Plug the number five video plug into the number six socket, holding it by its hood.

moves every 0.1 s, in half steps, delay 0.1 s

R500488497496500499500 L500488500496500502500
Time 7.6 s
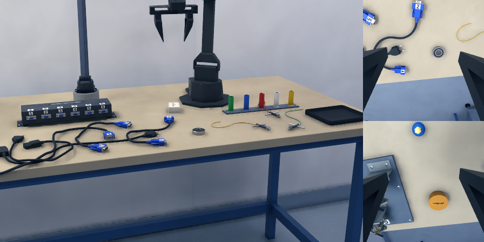C518 R304585584500600502599500516066 L492562630501600502599499516066

L496496499499504502500
L488508499502512501500
L478524496504528501500
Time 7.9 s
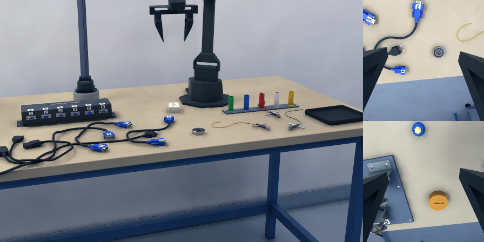C518 R304585584500600502599500516066 L492562630501600502599499515066

L466542495506544502500
L454556496507562500500
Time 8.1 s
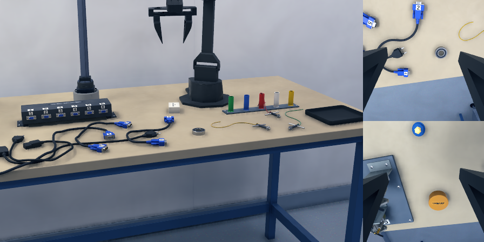C518 R304585584500600502599500516066 L490565630501600504600499505066

L446564496507574500500
L442568495508582499500
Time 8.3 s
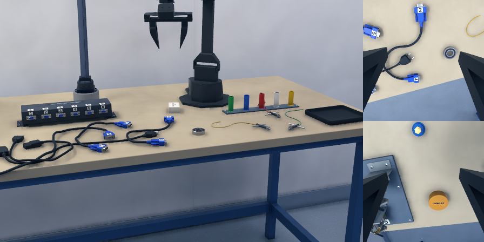C518 R304585584500600502599500516066 L487570629502600506599499485066

L440568494508584496500
L441570492508586496500
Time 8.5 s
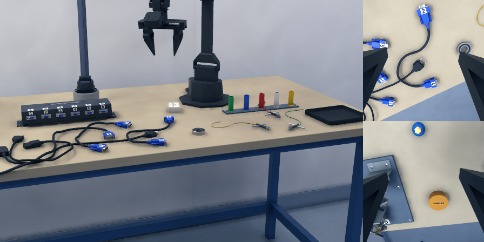C518 R304585584500600502599500516066 L482576629504600508593499463066

L441572492508586496485
L443574493506586495500
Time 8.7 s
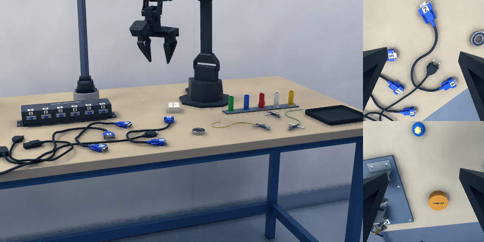C518 R304585584500600502599500516066 L478582628508599509581499441063

L443574493507586493500
L443574493506586492500
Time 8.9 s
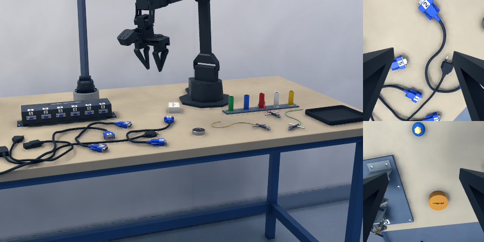C518 R304585584500600502599500516066 L474588628512599509565500424051

L441574490504588491500
L442576488503588492500
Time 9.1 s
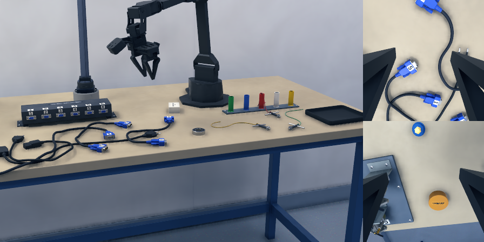C518 R304585584500600502599500516066 L469594627516598508545500411051

L444578489501588491500
L447580491500586490500
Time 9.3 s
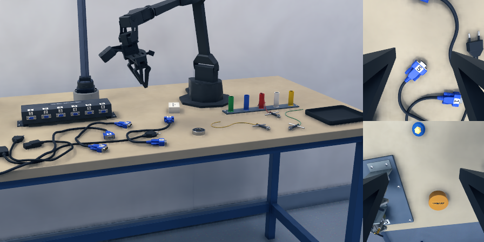C518 R304585584500600502599500516066 L465601626520598505522501402051

L450580491500586490500
L454574492499580492500
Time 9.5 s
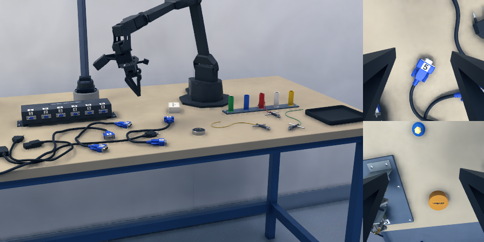C518 R304585584500600502599500516066 L461608625524597500498501400051

L463564490497570493500
L471548492496554495500
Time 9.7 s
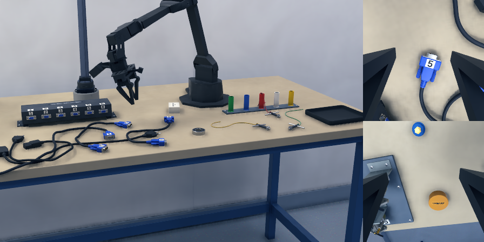C518 R304585584500600502599500516066 L458614625525597495477501403051

L480534493497540498500
L486518495497524498500
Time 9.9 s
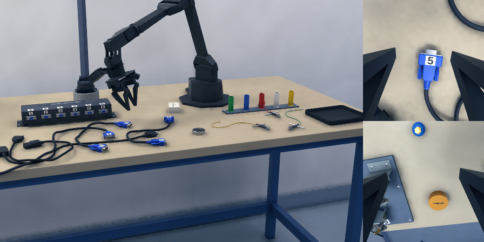C518 R304585584500600502599500516066 L456617624526596492466501406051

hold
L494498498497506500500
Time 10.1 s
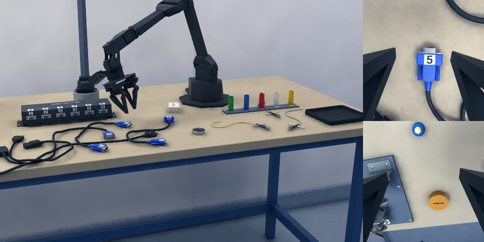C518 R304585584500600502599500516066 L456619624526596490462501408051

hold
hold
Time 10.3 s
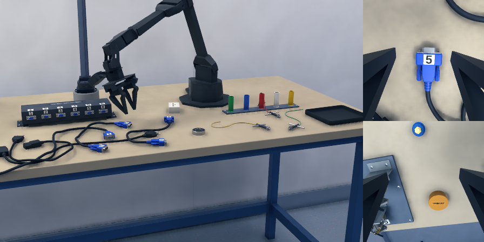C518 R304585584500600502599500516066 L456619624526596490461501408051

L490496497498502503500
L477498494496500505500
L475514494
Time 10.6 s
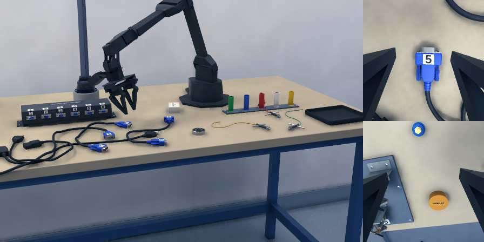C518 R304585584500600502599500516066 L456620624526596490461501408051

L476532500496498502500
L482542502496498502500
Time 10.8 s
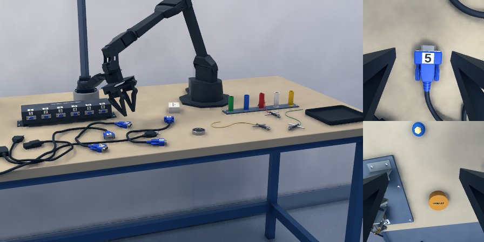C518 R304585584500600502599500516066 L454622624526596490462501408051

L486544499496498502500
L493538500
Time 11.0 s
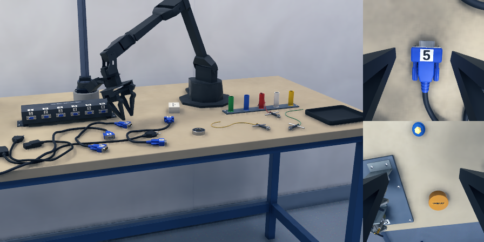C518 R304585584500600502599500516066 L453626624526596490463500407051

L496526499
L496514499
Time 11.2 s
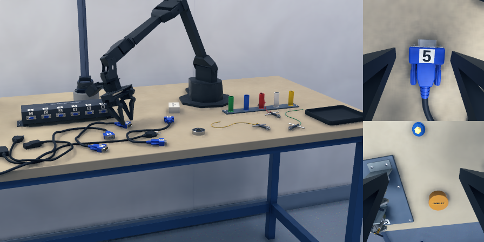C518 R304585584500600502599500516066 L453629624526596490463500407051

hold
hold
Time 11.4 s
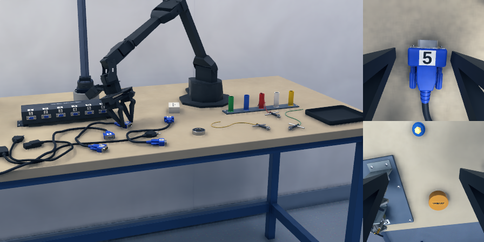C518 R304585584500600502599500516066 L453630624526596490463500407051

L494496501499498502460
L496494502499498502460
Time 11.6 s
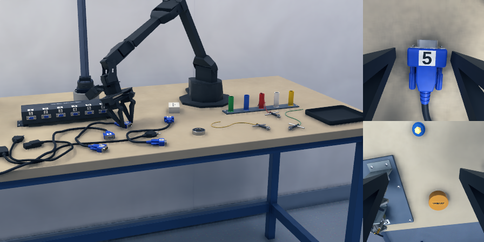C518 R304585584500600502599500516066 L453631624526596490463500407047

L494494501499500502460
L496492499499500502462
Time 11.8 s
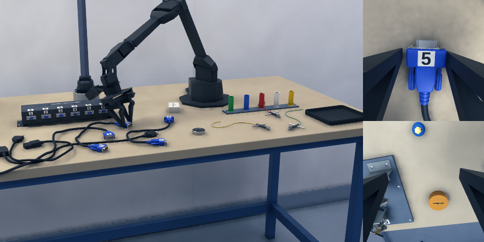C518 R304585584500600502599500516066 L453631624526596490463500407034

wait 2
L487468493496498505500
L480446490494492508500
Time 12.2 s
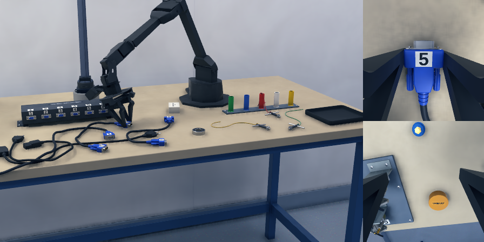C518 R304585584500600502599500516066 L453631624526596490463500407033

L477442491494470508500
L476446495495446506500
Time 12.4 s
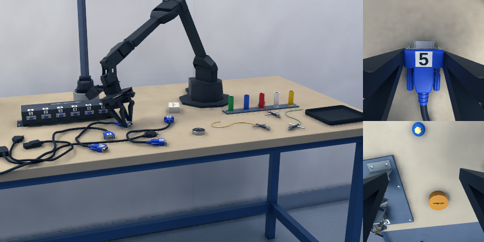C518 R304585584500600502599500516066 L453630624526596491465501406033

L476450500496428505500
L475456504498420503500
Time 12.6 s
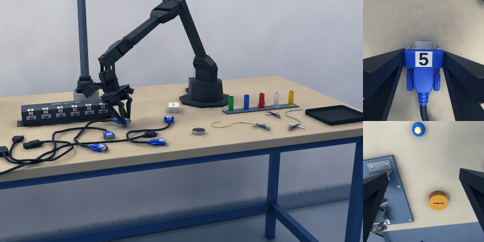C518 R304585584500600502599500516066 L451626624526596494481500402033

L475460507499418504500
L475460507499418504500
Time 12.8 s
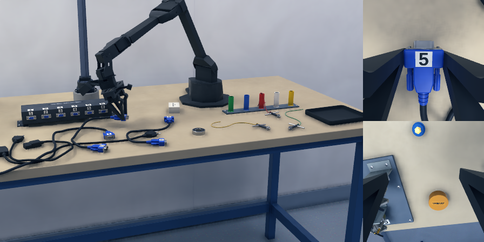C518 R304585584500600502599500516066 L450624626527596501503500400033

L474460508498418506500
L473462510499418504500
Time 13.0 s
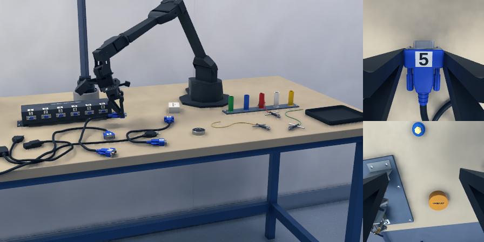C518 R304585584500600502599500516066 L448622627526596507526500403033

L469464512498418506500
L467464511498418506500
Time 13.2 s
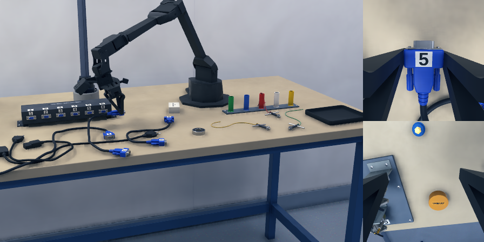C518 R304585584500600502599500516066 L446620629524596512547500412033

L466456510497418508500
L466450510496418509500
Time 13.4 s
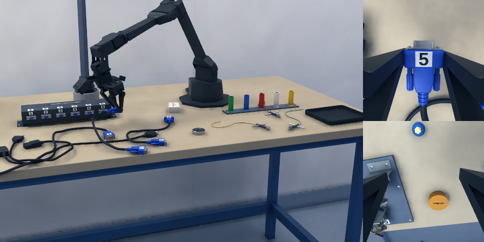C518 R304585584500600502599500516066 L444619630520597517566500425033

L466454513497418508500
L467456518497418508500
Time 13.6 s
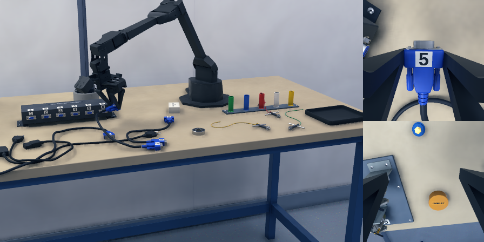C518 R304585584500600502599500516066 L442618632516596522581500442033

L462454519496418509500
L460452521496420509500
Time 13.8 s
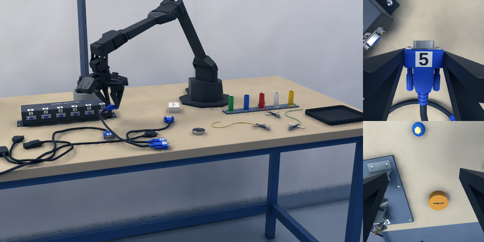C518 R304585584500600502599500516066 L440617634511596525592500462033

L462456522496420509500
L464460523497422508500
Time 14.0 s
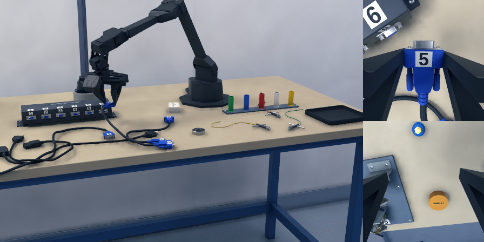C518 R304585584500600502599500516066 L437616635504596526599500484033

L465462521497430508500
L468464521497442508500
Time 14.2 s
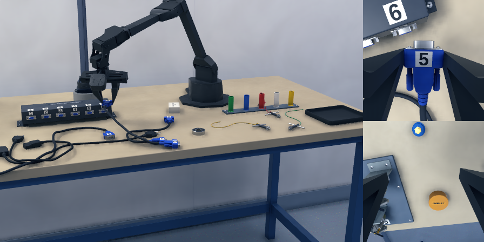C518 R304585584500600502599500516066 L435615637498596526600500506033

L472466519495462506500
L477468518
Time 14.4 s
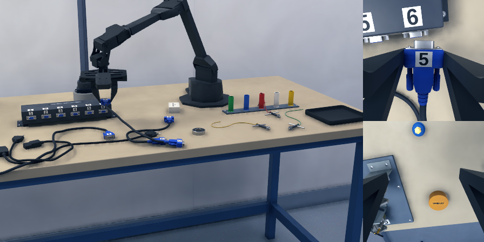C518 R304585584500600502599500516066 L433615639494596526598500522033

L482470514
hold
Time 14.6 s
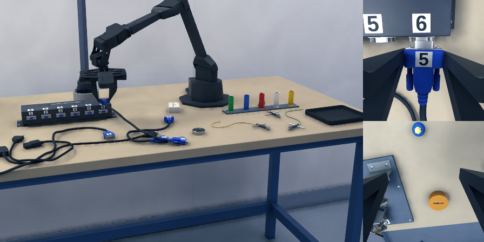C518 R304585584500600502599500516066 L432615640493596525596500527033

hold
hold
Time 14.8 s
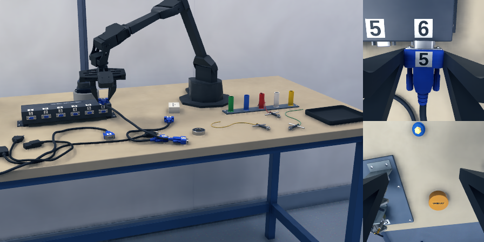C518 R304585584500600502599500516066 L431615640493596525596500527033

hold
hold
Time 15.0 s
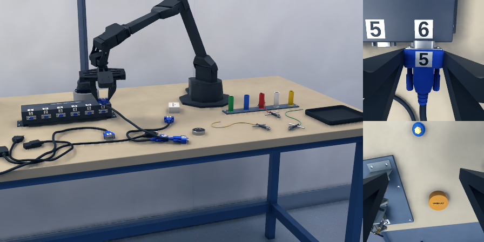C518 R304585584500600502599500516066 L431615640493596525596500527033

L495476486495498506500
L500488473495498504500
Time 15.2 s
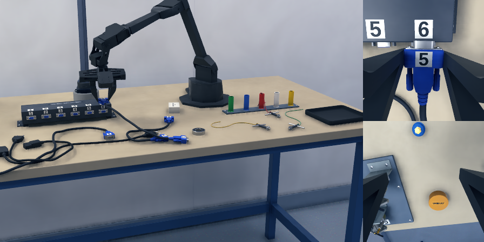C518 R304585584500600502599500516066 L431615640493596525596500527033

L507510466496496502500
L512534462497496500500
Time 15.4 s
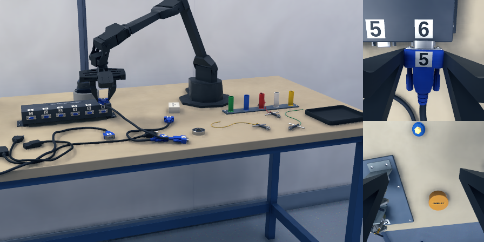C518 R304585584500600502599500516066 L431615640493597525596500527033

L510546475497496500500
L503546492496496499500
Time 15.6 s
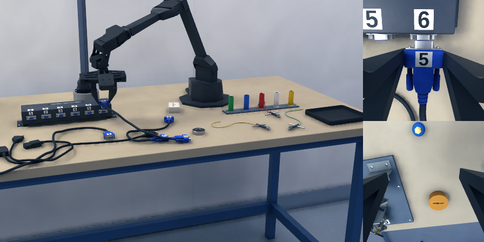C518 R304585584500600502599500516066 L432618637493597525596500528033

L498534506
L493520510
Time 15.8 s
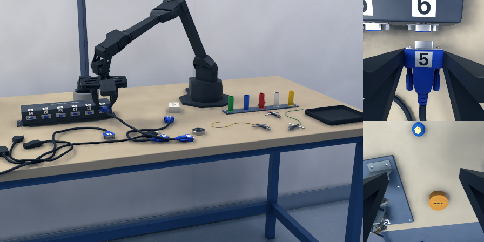C518 R304585584500600502599500516066 L433623636493597524596499529033

L490506510
hold
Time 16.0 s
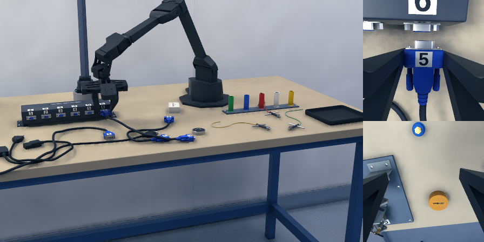C518 R304585584500600502599500516066 L433625637494597524596499530033

hold
hold
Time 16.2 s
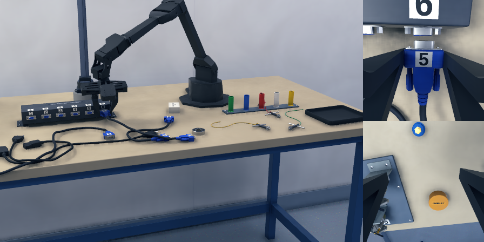C518 R304585584500600502599500516066 L433625637494597523596499529033

L489486502500498503500
L484480501
L484474506501500506500
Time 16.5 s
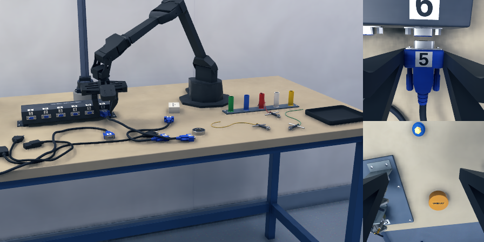C518 R304585584500600502599500516066 L433625637494597524595499530033

L483468510
L479470519498502506500
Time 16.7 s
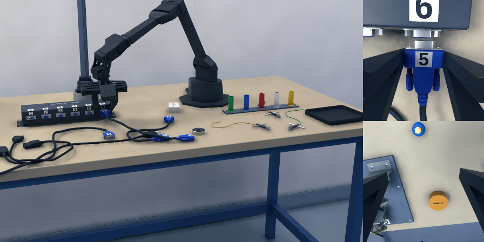C518 R304585584500600502599500516066 L433625638494597525595498530033

L476472530500504507500
L469472547501508506500
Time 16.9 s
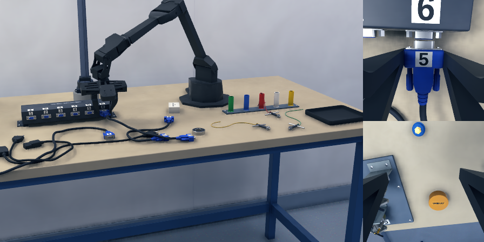C518 R304585584500600502599500516066 L432625638493597525595499531033

L460472565504512505500
L452474584505516506500
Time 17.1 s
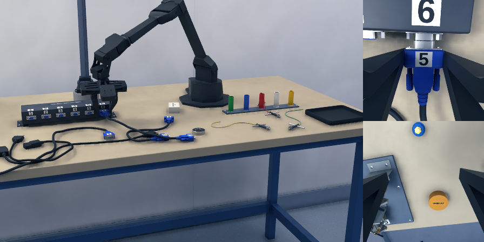C518 R304585584500600502599500516066 L432625638493597525595499531033

L444474602508520506500
L443474607
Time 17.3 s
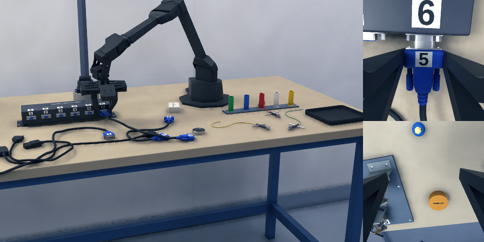C518 R304585584500600502599500516066 L432625639493597525595499530033

hold
hold
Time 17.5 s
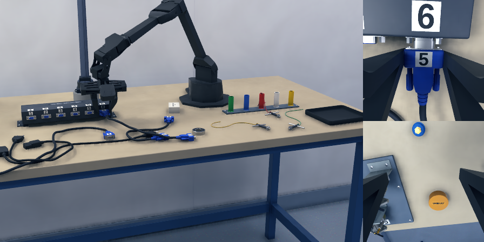C518 R304585584500600502599500516066 L432625640494597525595499530033

L447474595
L457472573505514506500
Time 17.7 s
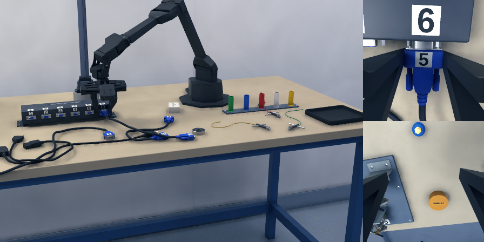C518 R304585584500600502599500516066 L432625640493597525595499530033

L470472545503510507500
L486476509499504504500
L499480477495500504500
L501482471495498504500
hold
L497480480
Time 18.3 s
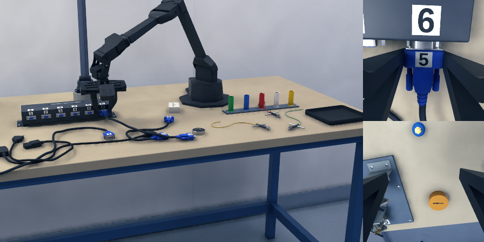C518 R304585584500600502599500516066 L432625640494597525595498530033

L494478491494500505500
L493478493
hold
hold
L494482495496500505500
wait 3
L494482495496500505515
hold
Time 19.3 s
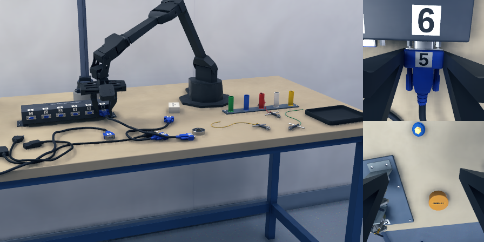C518 R304585584500600502599500516066 L432625640494597525595498530033

hold
hold
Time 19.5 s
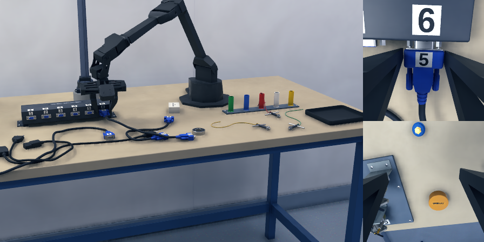C518 R304585584500600502599500516066 L432625639494597525595498530046

L495472494
L495452486493500507500
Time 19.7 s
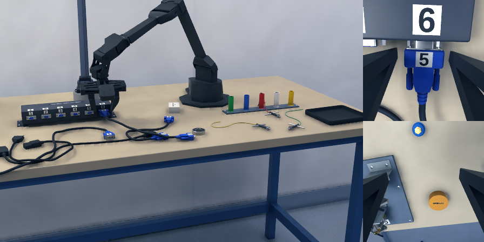C518 R304585584500600502599500516066 L432625639494597525595498530048

L495424479
L498390472491498509500
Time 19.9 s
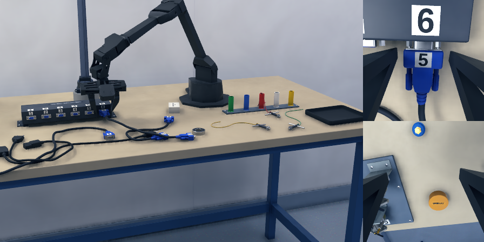C518 R304585584500600502599500516066 L432625640494596526596498530048

L504362464490498510518
L510354455
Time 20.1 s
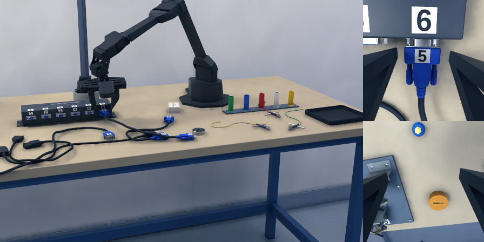C518 R304585584500600502599500516066 L432619639494597525596498529049

L514366453493498507500
L510398458495498504500
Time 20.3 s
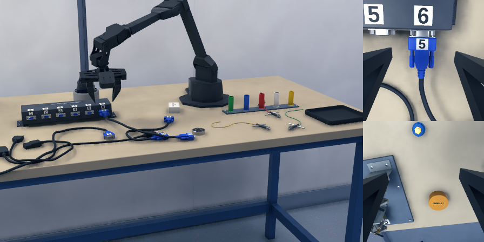C518 R304585584500600502599500516066 L433610636493597525596499529066

L506430467498498503500
L501454478
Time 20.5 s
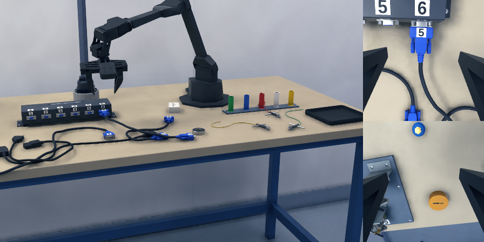C518 R304585584500600502599500516066 L434604633494597525596499530066

hold
hold
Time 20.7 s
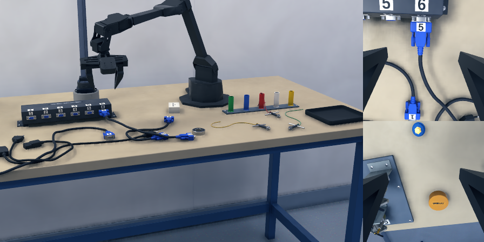C518 R304585584500600502599500516066 L435602632494597525595499530066

hold
L503484485495506504500
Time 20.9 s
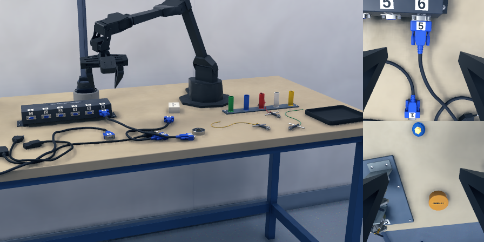C518 R304585584500600502599500516066 L435602632494597525595499530066

L515484476495514504500
L536488460495532504500
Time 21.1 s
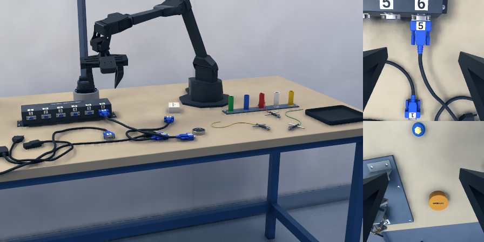C518 R304585584500600502599500516066 L435602631494597525596499527066

L560492444493546503500
L586498429492562501500
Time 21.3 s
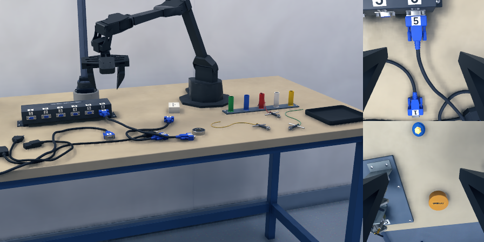C518 R304585584500600502599500516066 L439602629497597525599499515066

L604502417492570501500
L616510414492576501500
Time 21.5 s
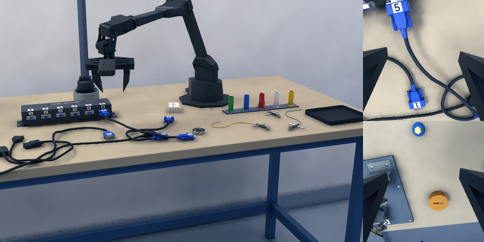C518 R304585584500600502599500516066 L446603623502597523600500494066

L624518414494578501500
L624524417494580501500
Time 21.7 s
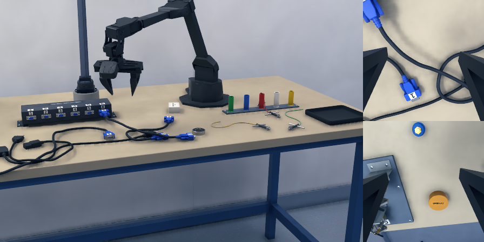C518 R304585584500600502599500516066 L455605616506598521596500472066

L619526421494582501500
L613530419493582503500
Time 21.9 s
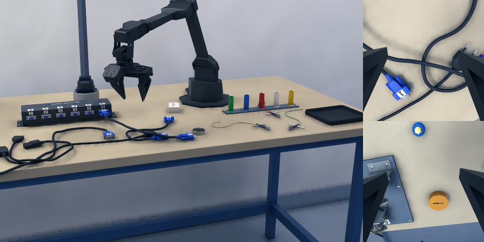C518 R304585584500600502599500516066 L465607610510598518587500450066

L609534421493580503500
L597536427493570503500
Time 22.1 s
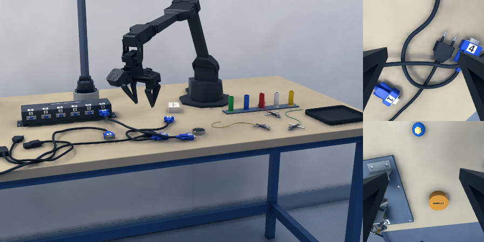C518 R304585584500600502599500516066 L473610604513598514572500431066

L584532438495558504500
L561524453496542502500
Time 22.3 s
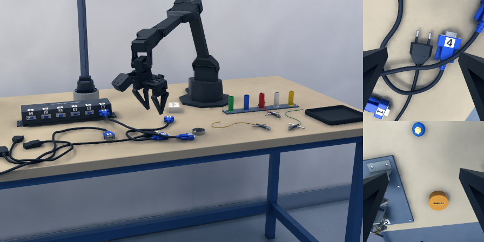C518 R304585584500600502599500516066 L480614599515598511559500419066

L540516465496528502500
L521508478497516500500
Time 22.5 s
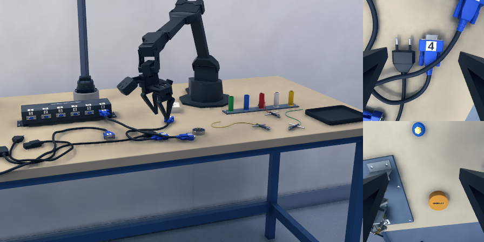C518 R304585584500600502599500516066 L484616596515598509551500414066

hold
L505494494
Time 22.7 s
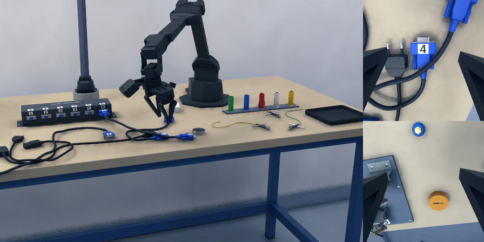C518 R304585584500600502599500516066 L485617595516598509548501412066

hold
L503490492
L505496486496498502500
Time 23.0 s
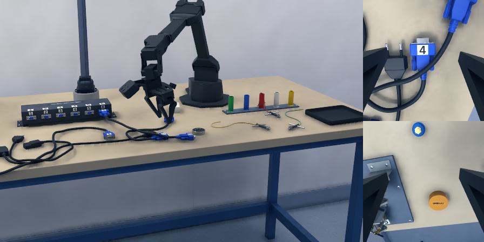C518 R304585584500600502599500516066 L485617595516598509548501412066

L508504479493496503500
L512526477495492504500
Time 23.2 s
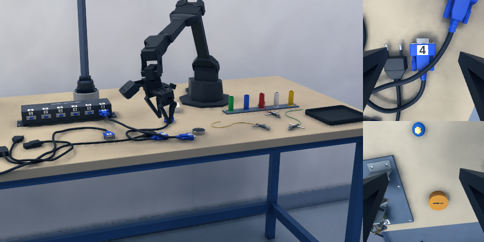C518 R304585584500600502599500516066 L485618595516598509548501412066

L512546479495488504500
L511554485496488502500
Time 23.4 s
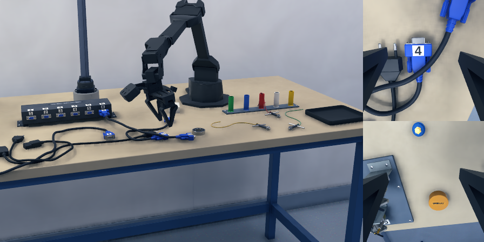C518 R304585584500600502599500516066 L486622593515599509550500413066

L507550490497490500500
L502534494497492500500
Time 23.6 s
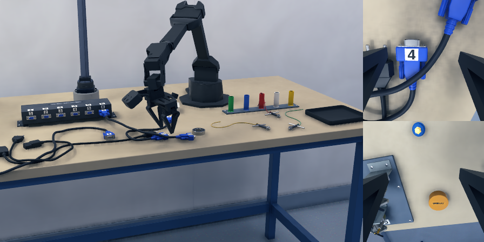C518 R304585584500600502599500516066 L487627593514599509552500415066

L500518493
L502500484496498502500
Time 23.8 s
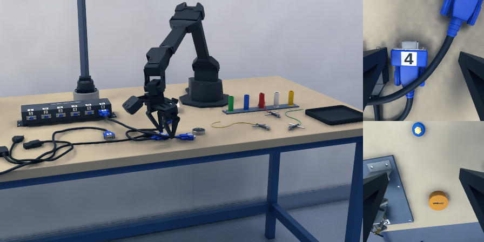C518 R304585584500600502599500516066 L487629592514599509554500416066

L503488475494504501500
L504482464493512503500
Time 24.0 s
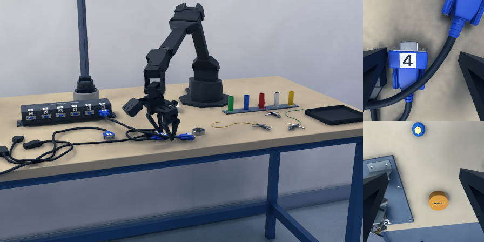C518 R304585584500600502599500516066 L487630592514599509553500415066

L506480455492518501500
L506482450494520501500
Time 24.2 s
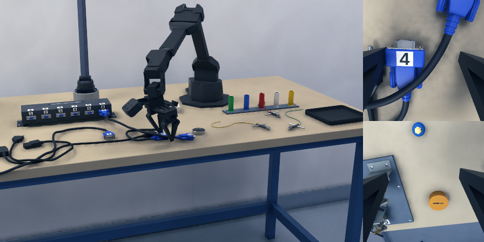C518 R304585584500600502599500516066 L487630590514599508549500413066

L510482448494520501500
L511482454494516501500
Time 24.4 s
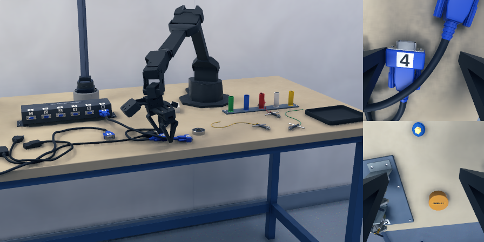C518 R304585584500600502599500516066 L486630587515599507543500410066

L511476461493512500500
L505454472492506501500
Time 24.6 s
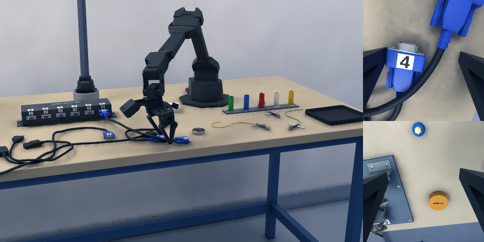C518 R304585584500600502599500516066 L487630585515599506540500408066

L498428479490504503500
L495398486489502505500
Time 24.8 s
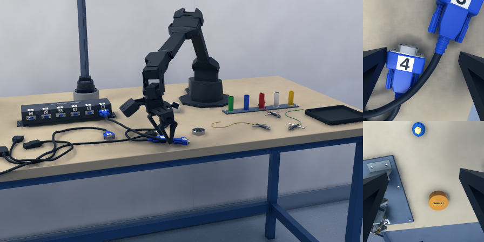C518 R304585584500600502599500516066 L487629584516599506538500408066

L493368490
L492342494
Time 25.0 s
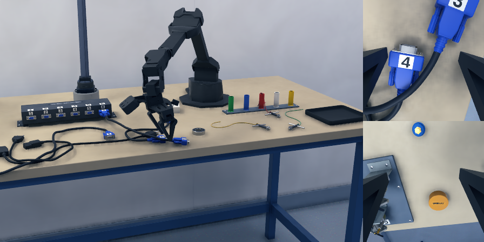C518 R304585584500600502599500516066 L487623585516599506538500408066

L490336497
L493356500
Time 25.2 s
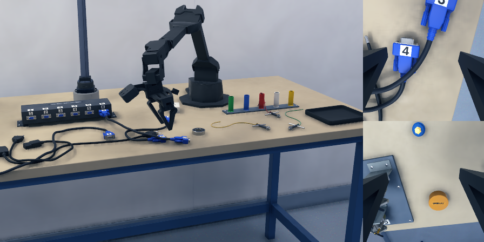C518 R304585584500600502599500516066 L487614585515599506539499408066

L492384501
L493416500
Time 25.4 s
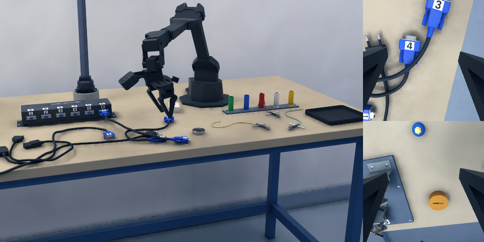C518 R304585584500600502599500516066 L487607585515599506539499408066

hold
hold
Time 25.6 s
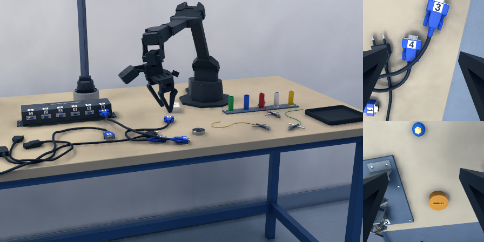C518 R304585584500600502599500516066 L487605586515599506539499408066

L492452494
hold
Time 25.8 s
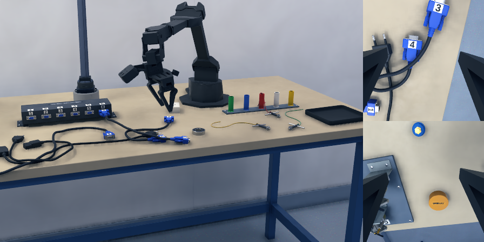C518 R304585584500600502599500516066 L487605586515599506539500408066

hold
hold
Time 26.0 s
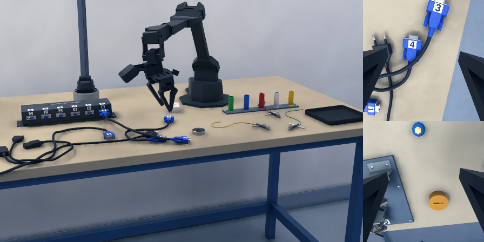C518 R304585584500600502599500516066 L487605586515599506539499408066

hold
hold
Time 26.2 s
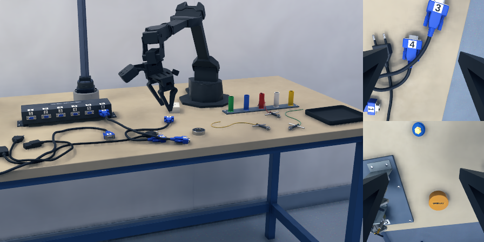C518 R304585584500600502599500516066 L487605586515599506539499408066

hold
hold
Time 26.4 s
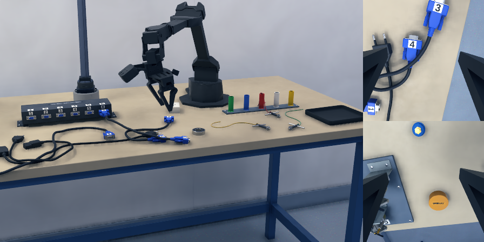C518 R304585584500600502599500516066 L487605586515599506539499408066

hold
hold
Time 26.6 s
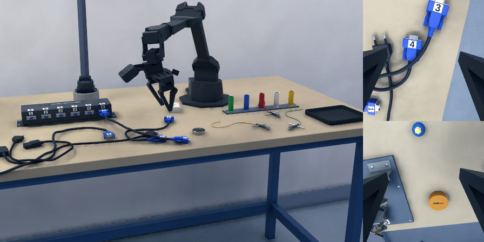C518 R304585584500600502599500516066 L487605586515599506539499408066

done
